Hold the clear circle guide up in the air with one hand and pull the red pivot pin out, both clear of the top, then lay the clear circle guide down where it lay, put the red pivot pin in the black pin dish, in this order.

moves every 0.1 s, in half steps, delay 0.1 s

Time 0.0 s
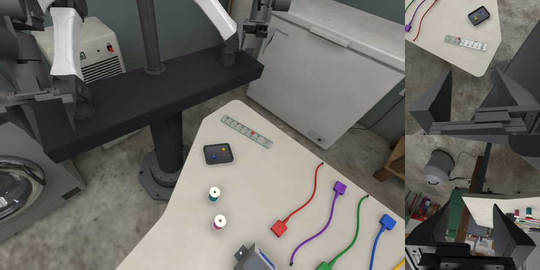C552 R416593318521572434584521550075 L544584401485574435403501523075

hold
L499502498501502497500
L499506496500506493500
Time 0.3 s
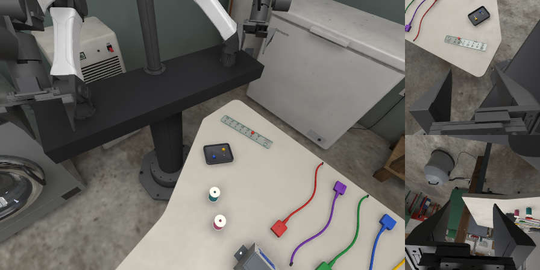C552 R416593318521572434584521550075 L544584401485575435403501524075

L501512490501510483500
L500520486501516476500
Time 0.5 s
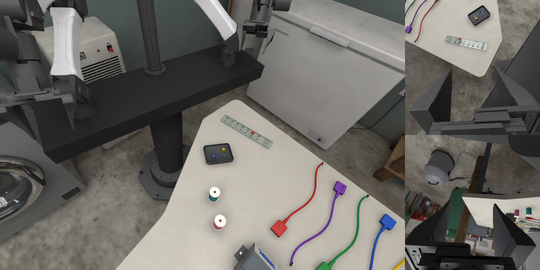C552 R416593318521572434584521550075 L544585400487575436404506527075

L500522481502520470500
L502524477502524467500
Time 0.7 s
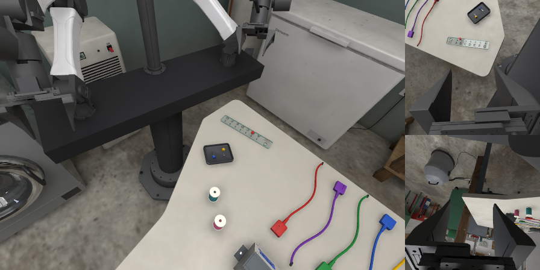C552 R416593318521572434584521550075 L544587399490577437407515533075

L501524476501524466500
L502524474502524463500
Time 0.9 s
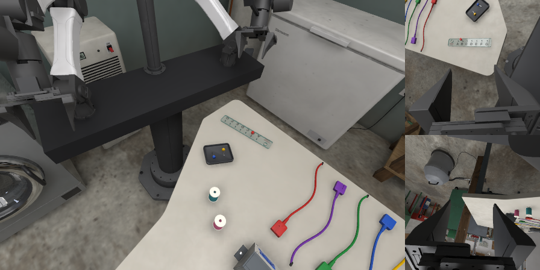C552 R416593318521572434584521550075 L544589396493578438412525541075

L502524477503524465500
L503524476505524463500
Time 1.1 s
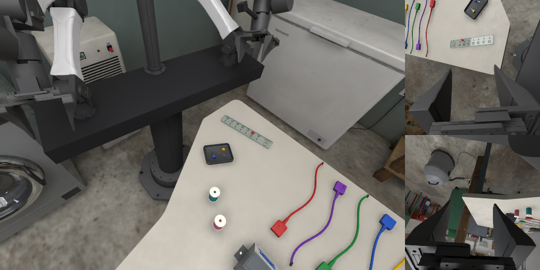C552 R416593318521572434584521550075 L544591394497579439420535549075

L502526477506522465500
L502524477507522464500
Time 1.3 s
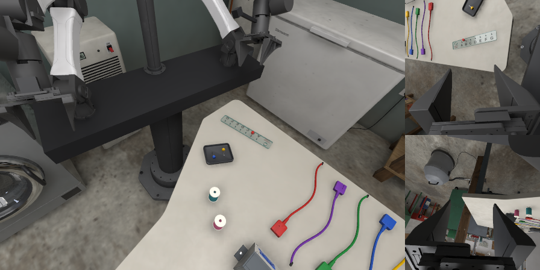C552 R416593318521572434584521550075 L545594392502580441429543555075

L503524479507522464500
L503526479507524464500
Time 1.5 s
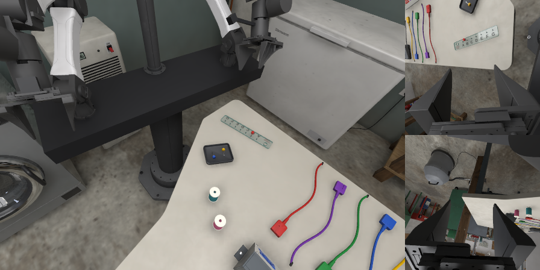C552 R416593318521572434584521550075 L545595390507581442439549562075

L501528480510524465500
L500526478513524465500
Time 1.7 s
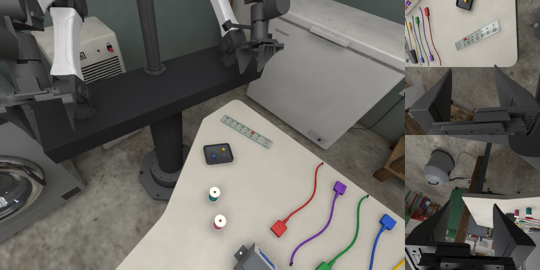C552 R416593318521572434584521550075 L545598388512582444449554567075

L501524476513526465500
L501524476513526465500
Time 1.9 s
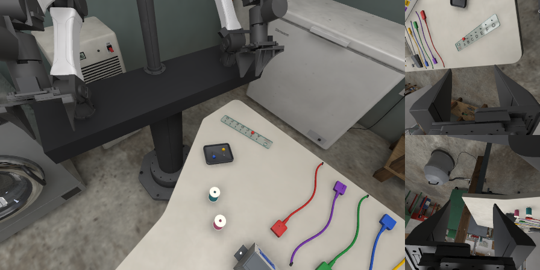C552 R416593318521572434584521550075 L545600386516583446461556574075

L502522474512526463500
L502522474513524465500
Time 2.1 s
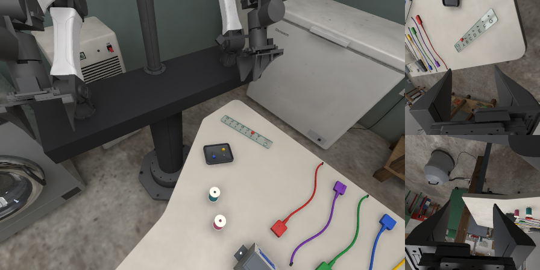C552 R416593318521572434584521550075 L545603384522583448474556579075

L502520474513524465500
L503518472513524465500
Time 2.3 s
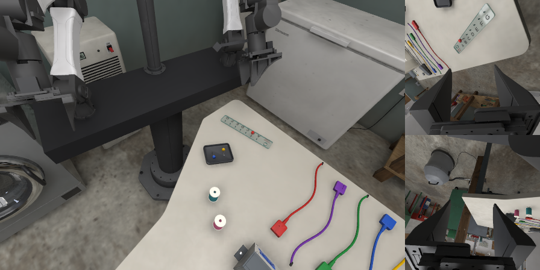C552 R416593318521572434584521550075 L545605382527583450486554583075

L503518472516526466500
L503520472516526466496
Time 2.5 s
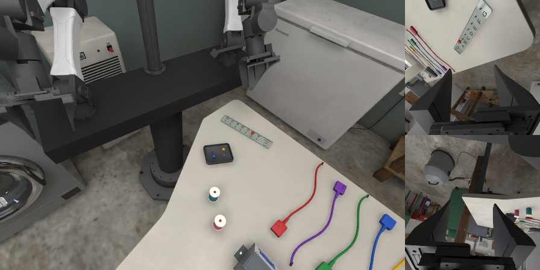C552 R416593318521572434584521550075 L545607380532582452499551586075

L501520473517524467500
L501520473517524467496
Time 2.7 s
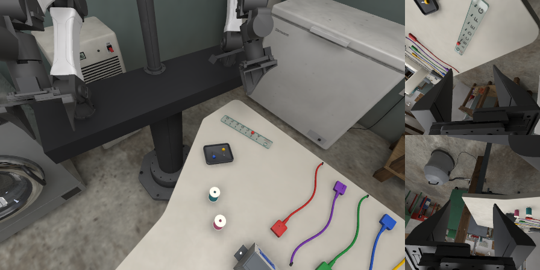C552 R416593318521572434584521550075 L545609378537581454512545589071

L500518471520524468500
L498520472520524468496
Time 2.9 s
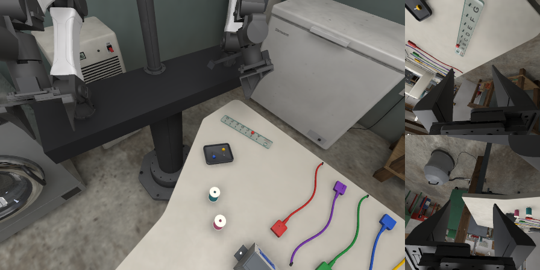C552 R416593318521572434584521550075 L546611375542580456523537590068

L497520473521524470500
L497520473522526471496
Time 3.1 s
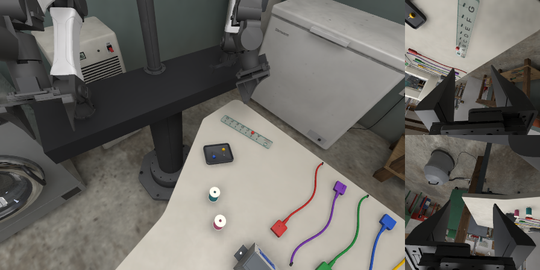C552 R416593318521572434584521550075 L545613373546578458533528590064

L497520471522526471500
L498520468522524471496
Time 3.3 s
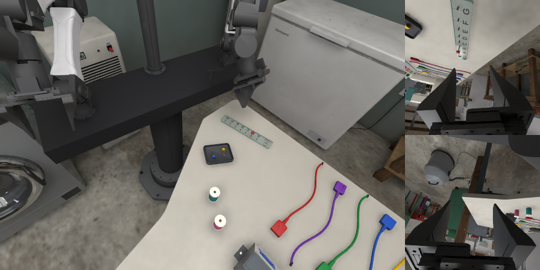C552 R416593318521572434584521550075 L545615371550577460543518588060

L496528469523522473500
L496540469521520474500
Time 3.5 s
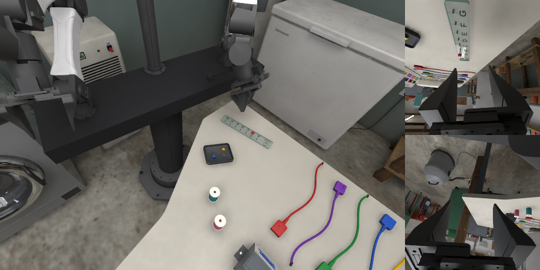C552 R416593318521572434584521550075 L545618368554575462550507586056

L496546472515516483500
L497546478508510490500
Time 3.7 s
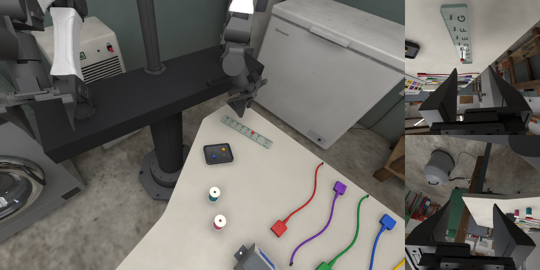C552 R416593318521572434584521550075 L544622366557574463555499583056

L499532484
hold
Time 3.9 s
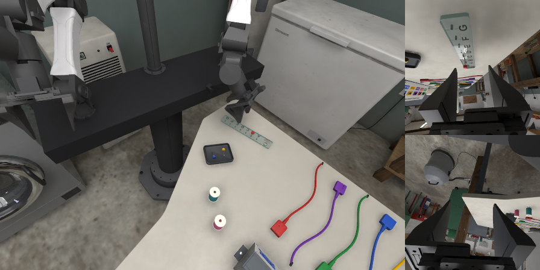C552 R416593318521572434584521550075 L544626364557573463557497582056

hold
hold
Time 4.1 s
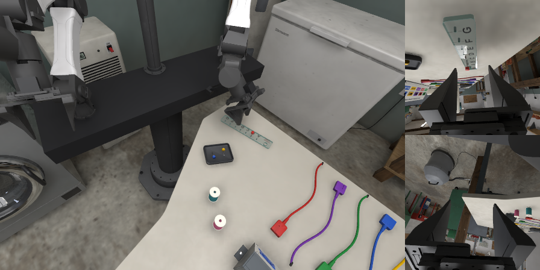C552 R416593318521572434584521550075 L544626363557573463557498582056

L497516499499500498500
L495530496497500499500
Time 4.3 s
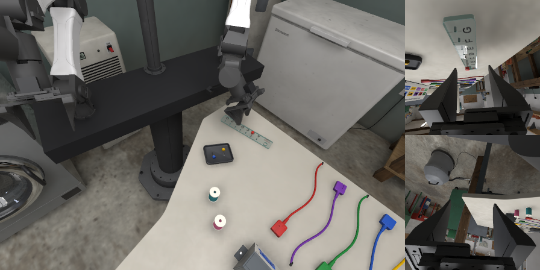C552 R416593318521572434584521550075 L544627363557573462557498582056

L493540497497502499500
L496540498
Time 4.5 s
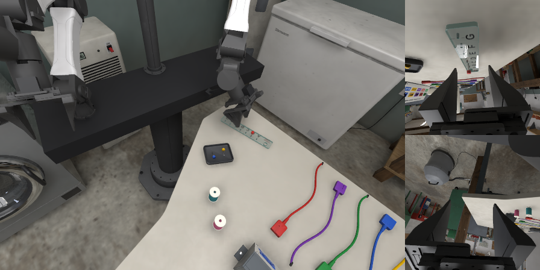C552 R416593318521572434584521550075 L543630363557573462557499582056

L497534499499500498500
R503500501 L499526498499500498460
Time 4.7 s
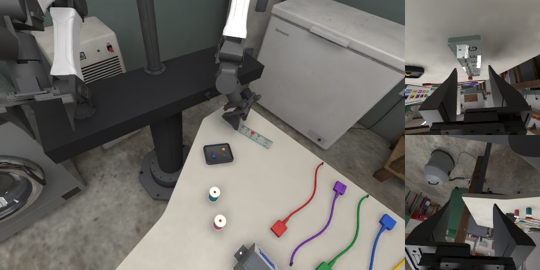C552 R416593318521572434584521550075 L543633362557572461557499582056

R513498501501494497500 L500516500499500498460
R530494502499488496500 L501508502499500498460
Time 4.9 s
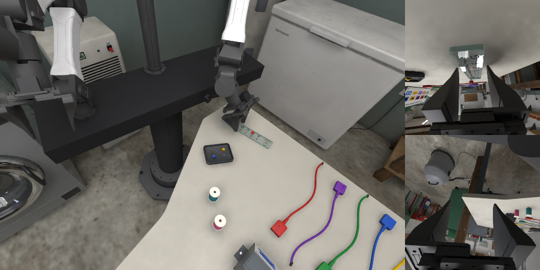C552 R416593318522572434583521551075 L543634362557572460557500582034

R554490502500478493500 L502510506502500499490
R579486503501468490500 L503510508502500499490
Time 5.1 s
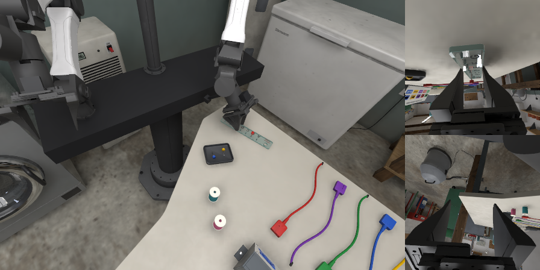C552 R421593319527572436581519556075 L543634362557572460557500582034

R593482506501462487500 L503510508502498499490
R600478510501458487500 L500506507
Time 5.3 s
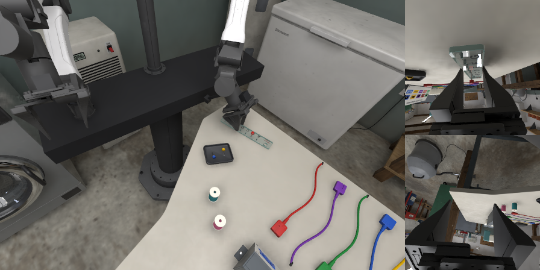C552 R429592319537571440574516565075 L543634361557571459557501582034

R603478514501456487500 L503494508
R609480516501454487500 L501476509504500499500
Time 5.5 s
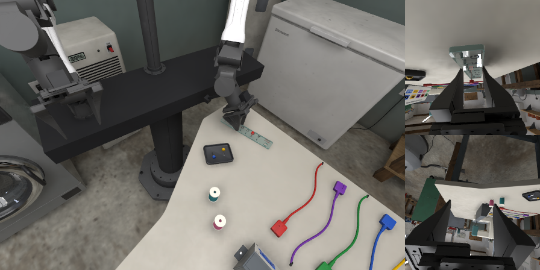C552 R438590320547570446566513574075 L543634362557572460557500582034

R610482518504456488500 L497446507501504502500
R608484522504456488500 L496424498494508506500
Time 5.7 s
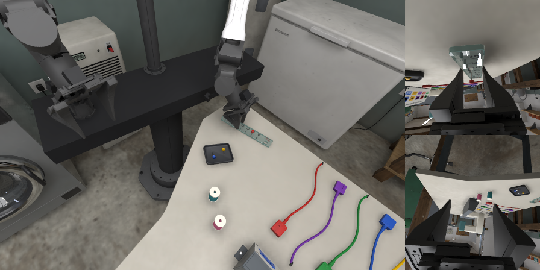C552 R449589322557568455555509583075 L543631364557573462558498582034

R606484523505456489500 L487426494489518512500
R607486528505456489500 L482442495488526518500
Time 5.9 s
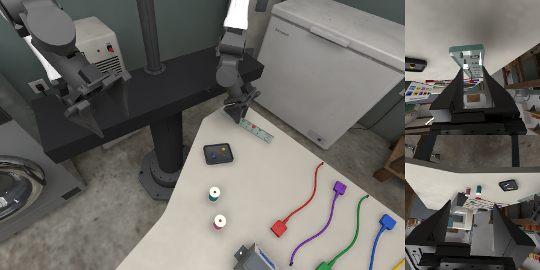C552 R459587324566566464543506590075 L542624363552574457562503579034

R609488531508458490500 L479460502487530520500
R609490534508458490491 L482470505487532520500
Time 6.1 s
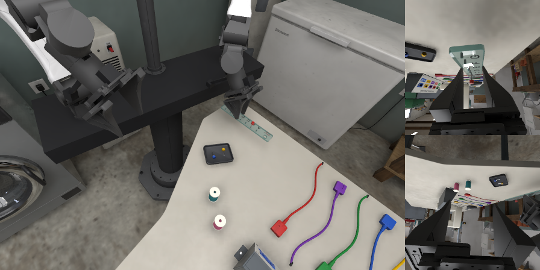C552 R469587327572565475531502595075 L540620363542575449568510572034

R612492539508456490500 L481474508487534520500
R610494543508456490483 L482472505486534522500
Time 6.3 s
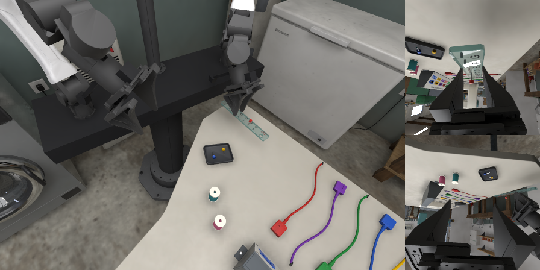C552 R479586330577563487518499598066 L538618364531576443575517564034

R607496546509456492500 L479472504486534522500
R602498550510456493491 L481472503486534522500
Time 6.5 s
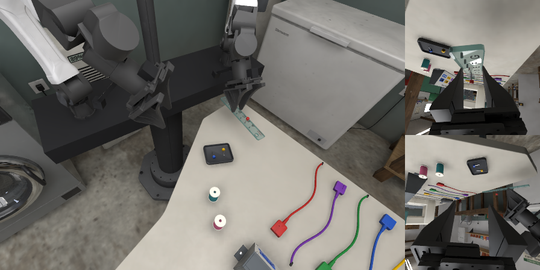C552 R490586334580560500504496600058 L536616365519576437580525555034

R601498555509458496500 L479472504486534522500
R602496560509458496492 L482472505484532523500
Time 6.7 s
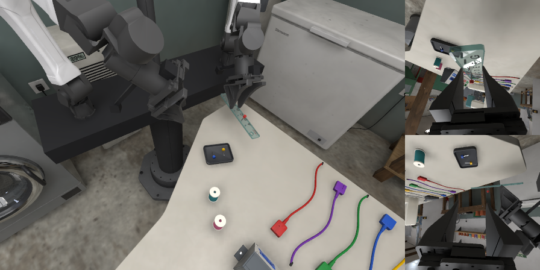C552 R499585339580558513490492599049 L534614366506575434583533545034

R601500562511458495500 L479470504484534523500
R596506561511460495491 L481470503484534523500
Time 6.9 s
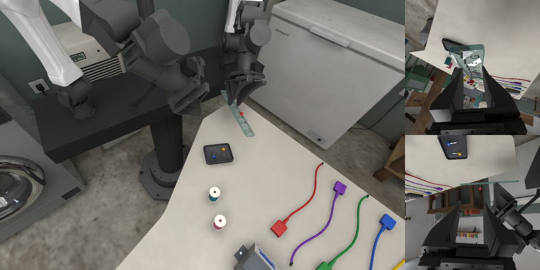C552 R509585345579556525477490597041 L532612367493572431584541535034

R582524556508468497500 L481470503486532522500
R569538546504478499500 L484472505486528519500
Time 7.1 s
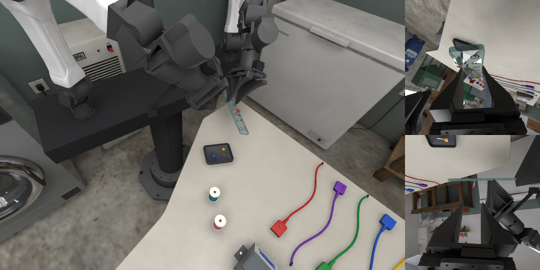C552 R517586350576554536466487593032 L530610368480568429584549524034

R546542534503488501500 L488478503490522514500
R533536524 L491482501492516510500
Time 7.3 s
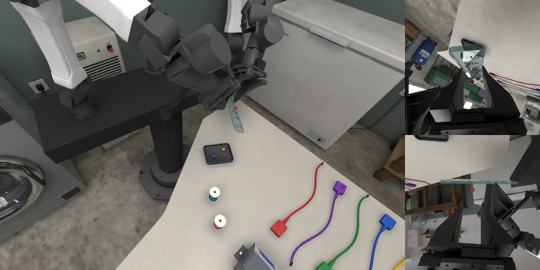C552 R522591353574554539462486591032 L529608369472565429583553516034

R519520514
L498488494494504502500
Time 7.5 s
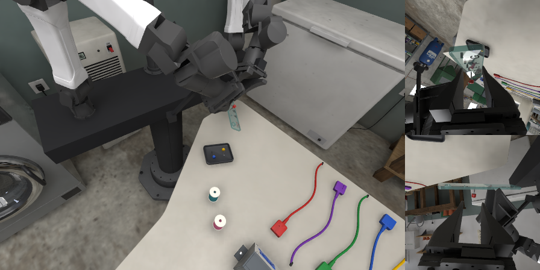C552 R524593355574554540461486591032 L528608369468564430582555513034

hold
hold
R509510506502500499500 L501492494
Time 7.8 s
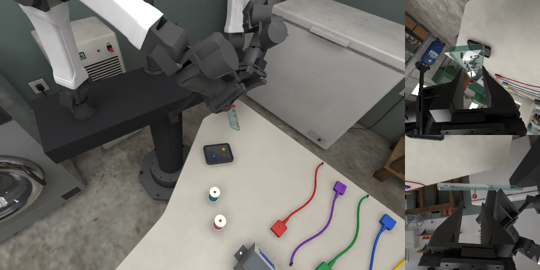C552 R524593355574553540461486591032 L528607369468564430582556513034

R516516513
R522520519502502496500
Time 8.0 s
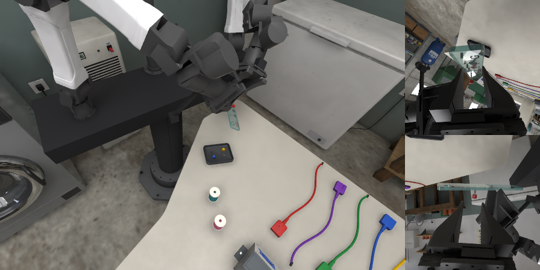C552 R525593356575553540461486591032 L528607369468564430582556513034

R524522522502502496497
R523522521502502496500
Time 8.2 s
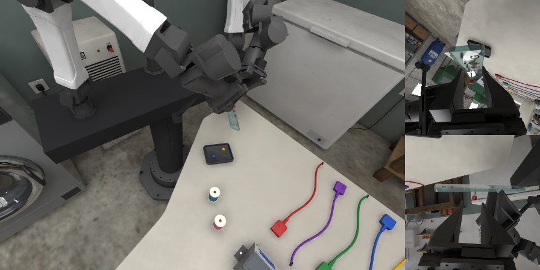C552 R527595357576551540461486591032 L528607369468564430582556513034

R521520517
R516518513
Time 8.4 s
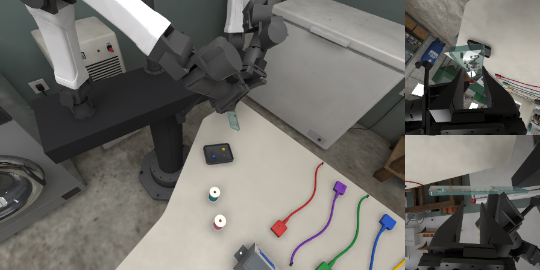C552 R530596359577550540461486591029 L528607369468564430582556513034

R512518511
R509512506
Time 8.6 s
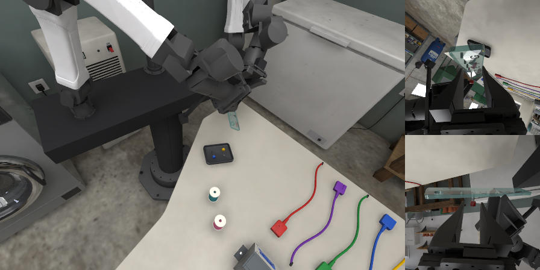C552 R531598360577550540461486591029 L528607369468564430582556513034

hold
hold
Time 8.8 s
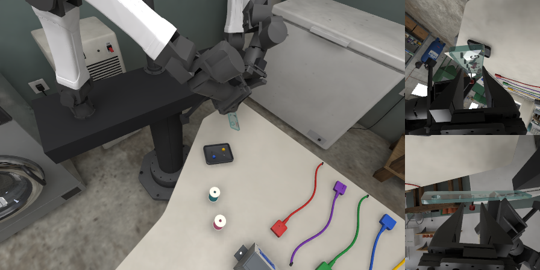C552 R531599361576551540461486591029 L528607369468564430582556513034

R504498499502500499471
hold
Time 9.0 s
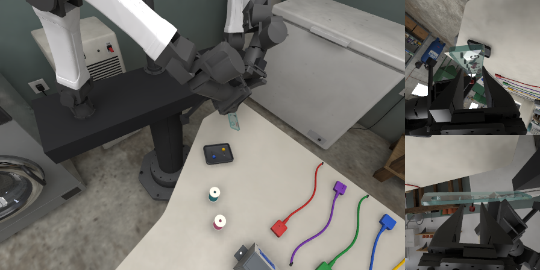C552 R531599361576551540461486591029 L528607369468564430582556513034

R505498504
hold
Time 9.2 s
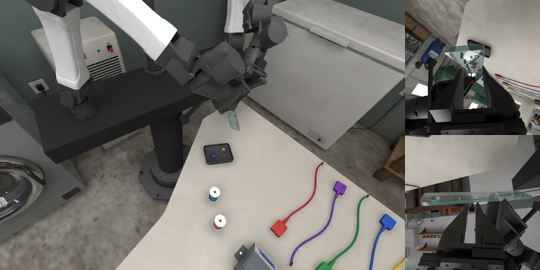C552 R531599361576550541461486591009 L528607369468564430582556513034

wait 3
R507492500499500496500 L501494497497502499500
R510488501498500494500 L498498501498502501500
R516480499499500491500 L495502503501502502500
R519474500499500488500 L491506508505502504500
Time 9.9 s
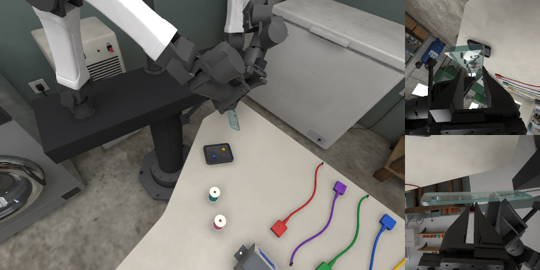C552 R532599361577550540461486591009 L528608369467564430582556512034

R523466499499500484500 L493510514508502504500
R526460500498498482500 L491512518
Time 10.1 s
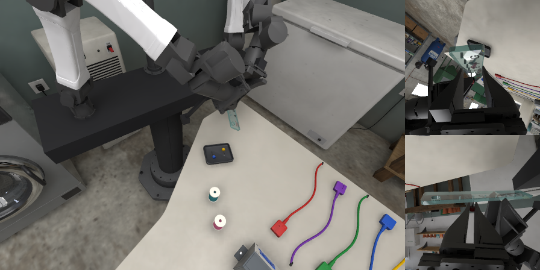C552 R532598361577549540461486591009 L528608369468564430582556513034

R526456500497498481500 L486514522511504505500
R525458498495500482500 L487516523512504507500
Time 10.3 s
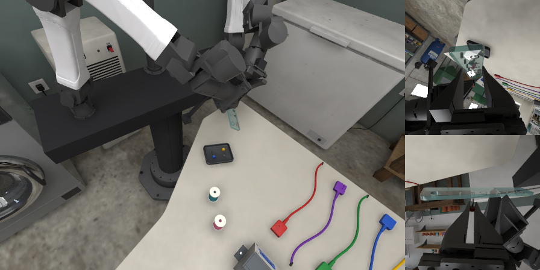C552 R534596361579546541460488591009 L527609371467565432582556513034

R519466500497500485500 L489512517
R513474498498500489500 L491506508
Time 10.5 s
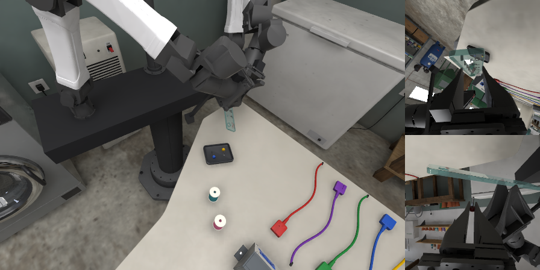C552 R535594361580544540460490591009 L526610372465567434581557515034

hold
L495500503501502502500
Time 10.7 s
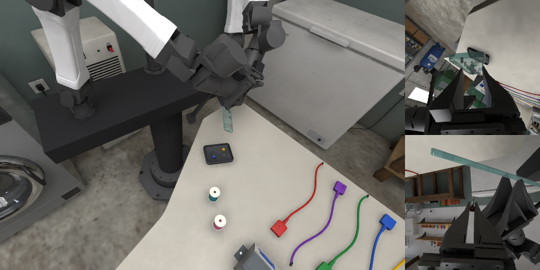C552 R536593360581543540460491591009 L526610373465567434581557515034

R505486504
hold
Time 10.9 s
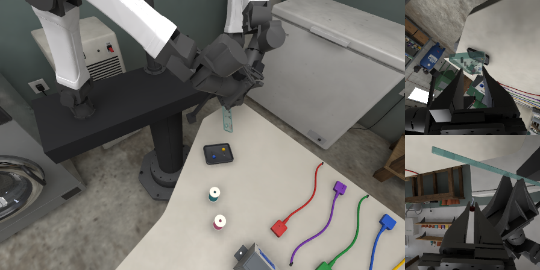C552 R536593361581543540460491591009 L526611373465567435581557515034

R504484499 L497498499
R500484493 L499500496499496498500
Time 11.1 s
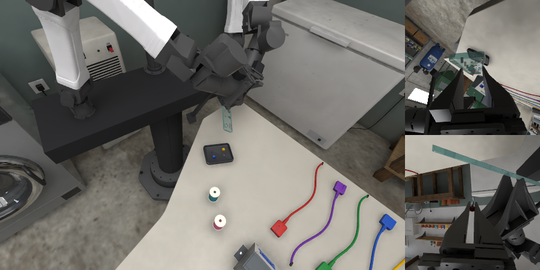C552 R536593360581543540460491591009 L526610373465567435581557515034

R496484491 L503502493500492493500
R492486484 L511506488501484487500
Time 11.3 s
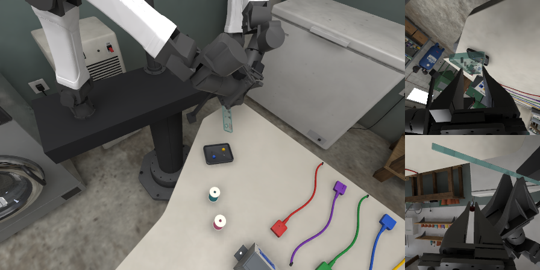C552 R535592360581542540459491591009 L526611373468568435582555518034

R490490478499500498500 L516508485502478482500
R485494474498500501500 L519510482502472477500
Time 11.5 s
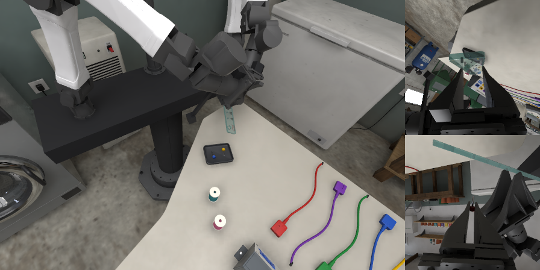C552 R535591358582541540459492591009 L528612372476571434583550524034

R481498474 L522510483502468474500
R480496473499500503500 L522510483501468473500
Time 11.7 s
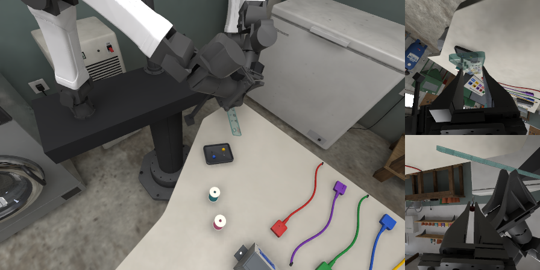C552 R533591355581543540460492591009 L530614370489574433584543533034

R480496473 L524508482501468473500
R481496472499500503500 L524510482501468473500
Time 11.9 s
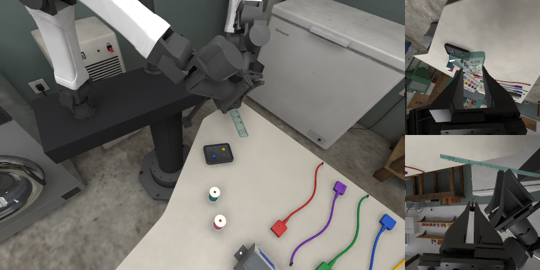C552 R532591353581543540460492591009 L532615369503575434584535542034

R481498472497500502500 L523510480502466474500
R481498472496500505500 L522508478500468474500
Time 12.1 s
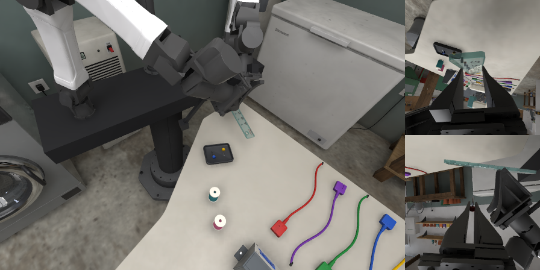C552 R530591350581544539460492591009 L535617369517576437581526552034

R482498473496500505500 L522504476500468474500
R482500473496500505500 L523506477500468474500
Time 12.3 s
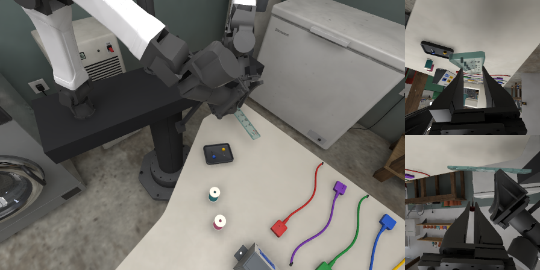C552 R528592347580547539460492591009 L537618367529574440578518560034

R481504472494500506500 L523506477501466473500
R483506475493502507500 L521510481502466474500
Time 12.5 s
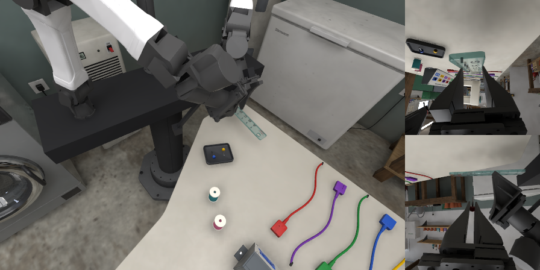C552 R526593345578549538461492592009 L539619366542571444572511569034

R487508480492502510500 L521514481502468474500
R489518483492502513500 L518538483501474480500
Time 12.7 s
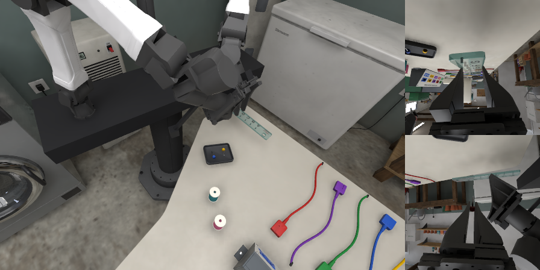C552 R525594343577553536461493592009 L541620364554568450565504576034

R489524483490502514500 L513560487501480483500
R492532484489504517500 L509566492501488490500
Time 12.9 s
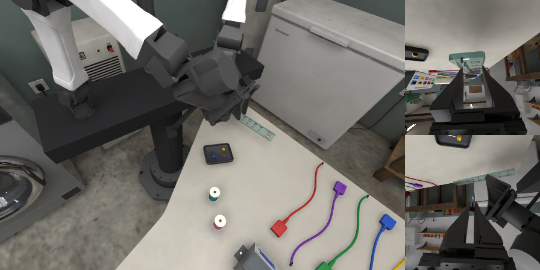C552 R524596342575557535462494592009 L543626363561566455560500580034

R492536484489504517500 L504558492
R494536487489504517500 L501540494
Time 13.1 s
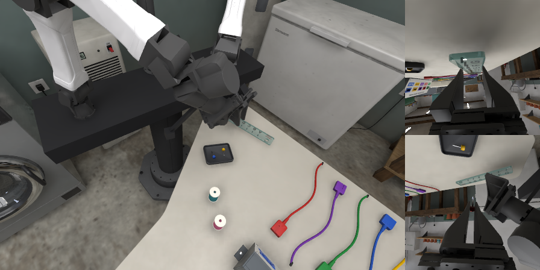C552 R523599341572562531464495593009 L543632363563565456558499581034

R494534494488502518500 L501528497
R495534496489502519500
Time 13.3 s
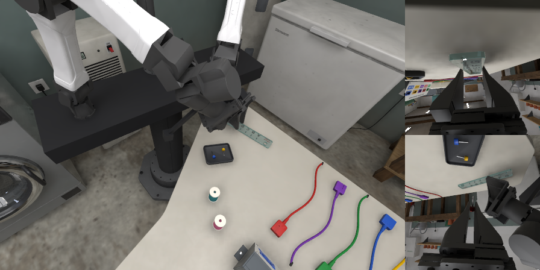C552 R522602340568567528465496594009 L543634362563564456558500582034

R495534496489502519500 L501512504502500499522
R496534493489502517500
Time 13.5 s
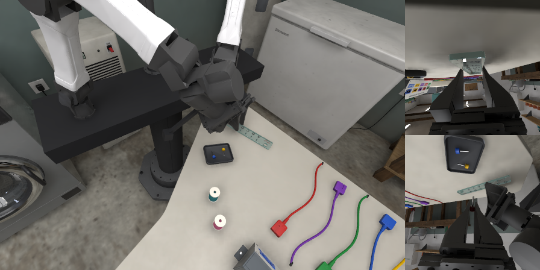C552 R521606340564572526466497594009 L543634361562564455558501581036

R497534495489502517500
R497532495489502517500
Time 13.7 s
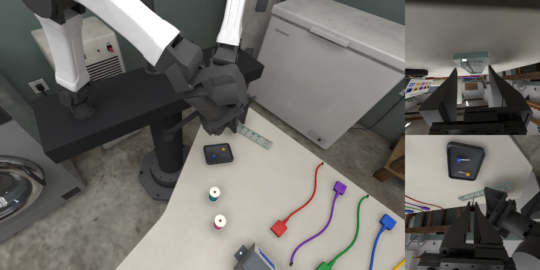C552 R521609339561576523466499594009 L543634361562563454558502581056

R499530496489502517500 L505508516
R501530497491502516500 L505496516507498500500
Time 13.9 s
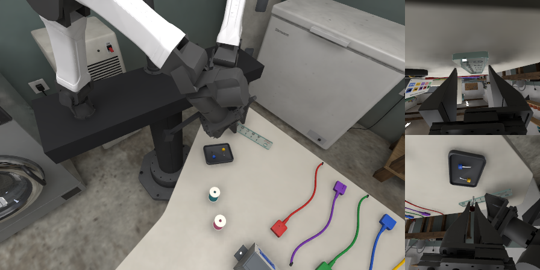C552 R520612339557580520467500594009 L543634361562563454558502581056

R502532499490502514500 L504476517508500502500
R504532499490502514500 L504444517508504504500
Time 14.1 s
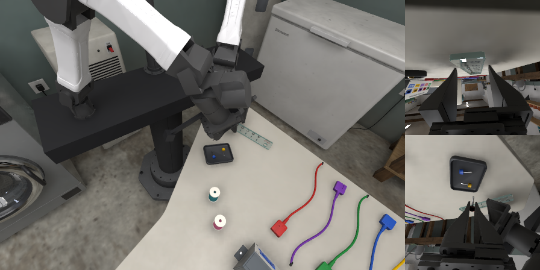C552 R521614339553583517468501595009 L543633363562565457558499582056

R506530501492502513500 L508416512504508507500
R510528501493502512500 L521406524503518508500
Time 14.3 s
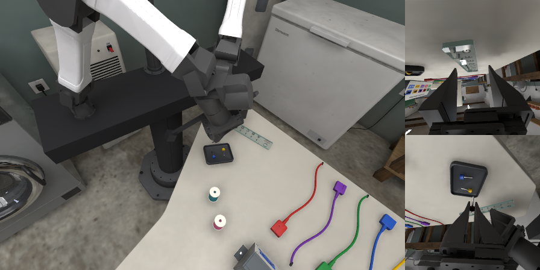C552 R521617339550586514468503595009 L544626364560567457560499580056

R508528502493502512500 L534414544504530507500
R508524502493502512500 L540426557505536504500
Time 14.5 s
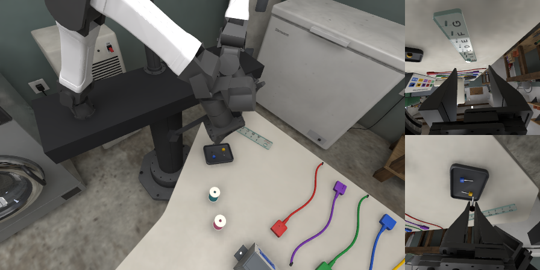C552 R522620339547588512469504595009 L547617367554569452566500575056

R507522503495502511500 L537440559507536503500
R507518503496502508500 L528456549507528503500
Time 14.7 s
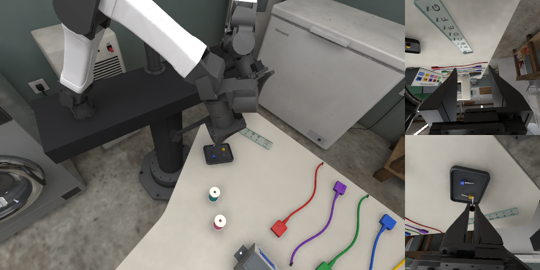C552 R522622339544589510469504595009 L550611372548570447575500567056

R506516501497502507500 L519472536506518501500
L510488522504510502500
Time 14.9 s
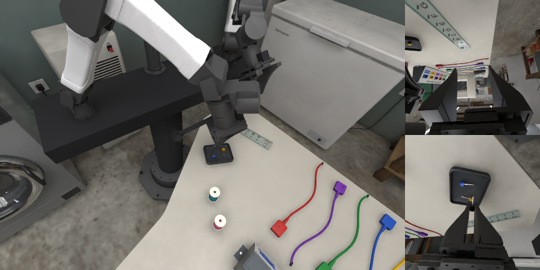C552 R523623339542590509470505595009 L552607375544571444579500561056

R502506499499500503500
hold
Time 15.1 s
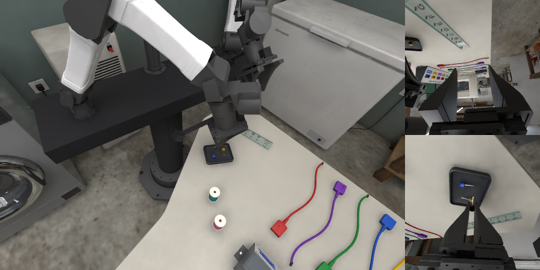C552 R523623339541591509470504595009 L553607376542571444580500560056

hold
R498514501501500502500
R496528501502500503500
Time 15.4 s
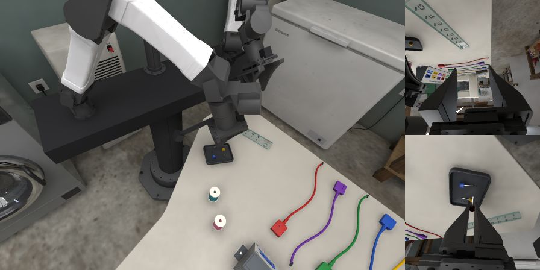C552 R523624339541591509470504595009 L553607376542571444580500560056

R496536505
R495534503502498503500
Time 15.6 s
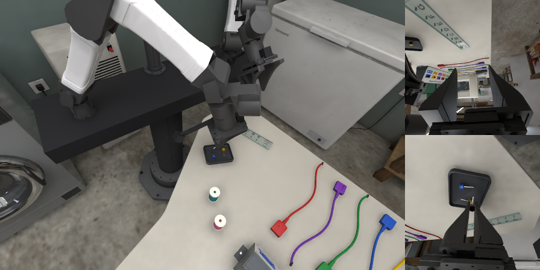C552 R523626339541591510470504595009 L553607376542571444580500560056

R494532499
R497528502
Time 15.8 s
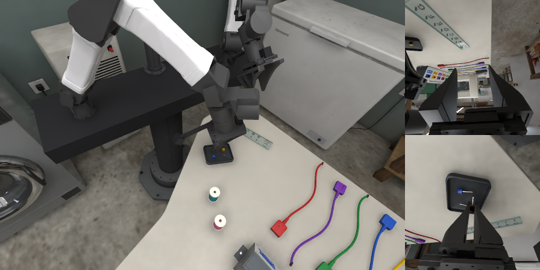C552 R523629339540591510469503595009 L553607376542571444580500560056

R497520502501500502500
R498512501501500502510
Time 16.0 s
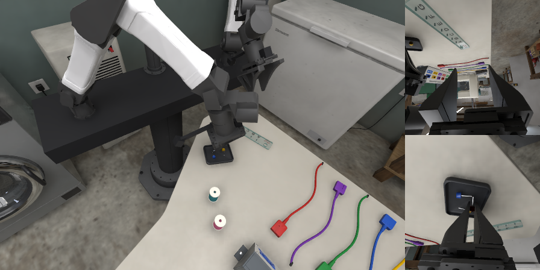C552 R523630339540591510469503595009 L553607376542571444580500560056

R496512498501500502507
hold
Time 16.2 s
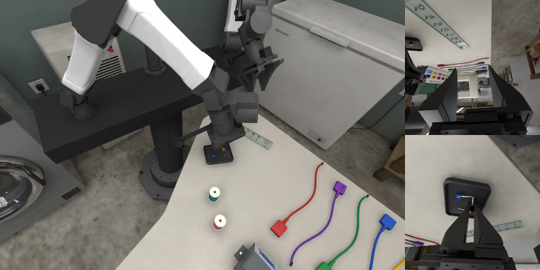C552 R523630339540591510469503595019 L553607376542571444580500560056

hold
hold
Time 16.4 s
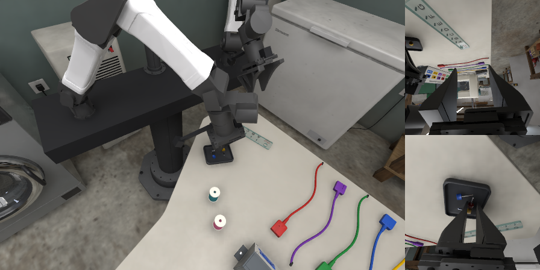C552 R522630339540591510469503595016 L553607376542571444580500560056

hold
R498508501
R498494501
R494476499500500500505
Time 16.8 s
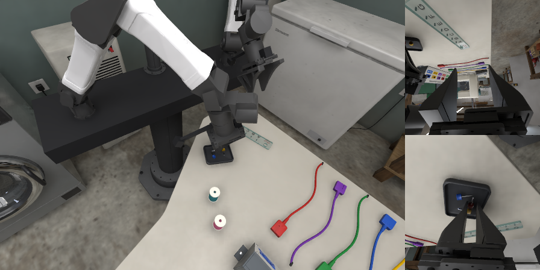C552 R522630339540591510469503595016 L553607376542571444580500560056

R488448501502500496500
R481420503504500488513
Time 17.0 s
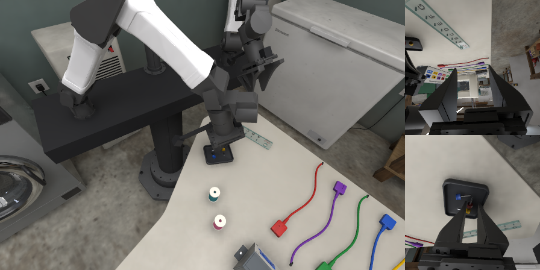C552 R521627339539591511469502595021 L553607376542571444580500560056

R460404512507500474500
R438406515508500466512
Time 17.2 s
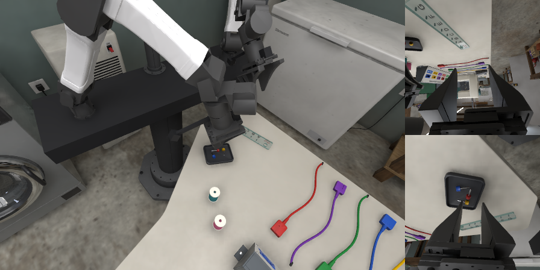C552 R519618340546588512469503595034 L553607376542571444580500560056

R425416514512500463500
R431430515511500466504
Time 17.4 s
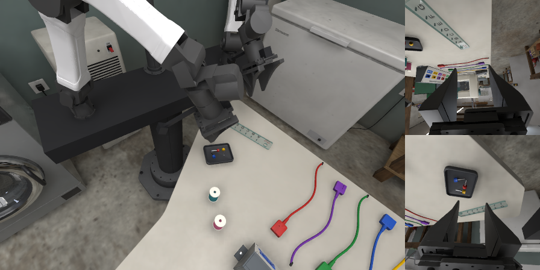C552 R512609341557581515470504595046 L553607376542571444580500560056

R445450515510500475500
R459466515507498481500
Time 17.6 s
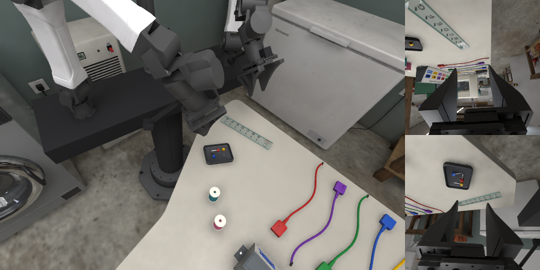C552 R506604343564575517471504596050 L553607376542571444580500560056

R478482507
R491490504
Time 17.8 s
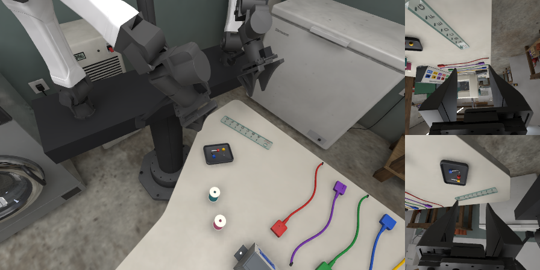C552 R504602344566572519470503595050 L553607376542571444580500560056

hold
hold
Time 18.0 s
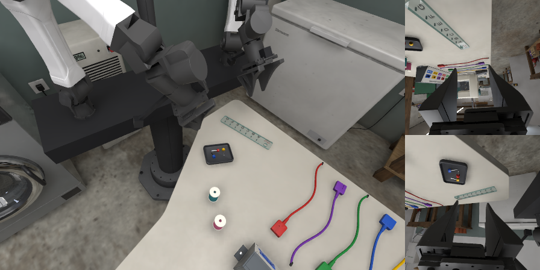C552 R504602344567572519470503595050 L553607376542571444580500560056

R499498498
hold
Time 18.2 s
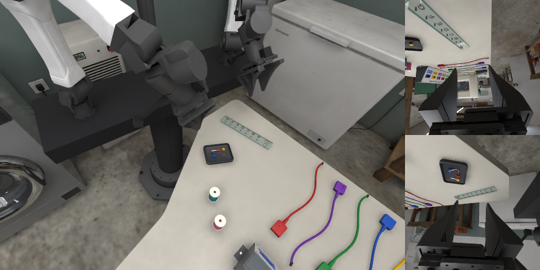C552 R504602344567572519470503595050 L553607376542571444580500560056

hold
hold
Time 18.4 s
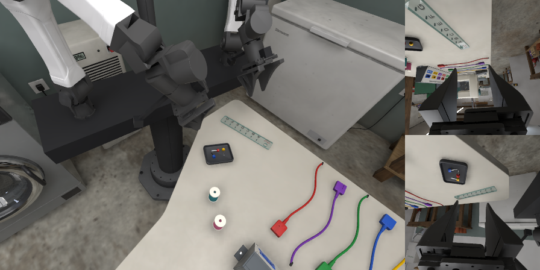C552 R504602344567572519470503595050 L553607376542571444580500560056

hold
hold
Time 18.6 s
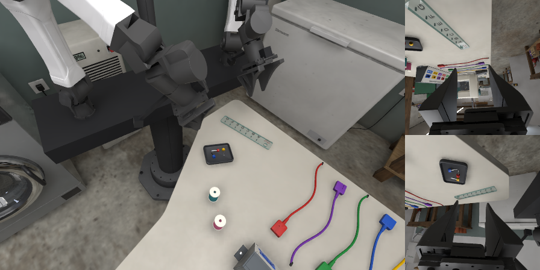C552 R504602344567572519470503595050 L553607376542571444580500560056

hold
hold
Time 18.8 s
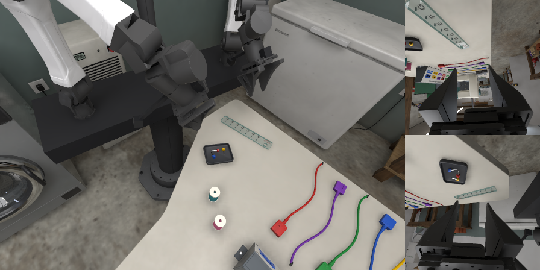C552 R504602344567572519470503595050 L553607376542571444580500560056

done
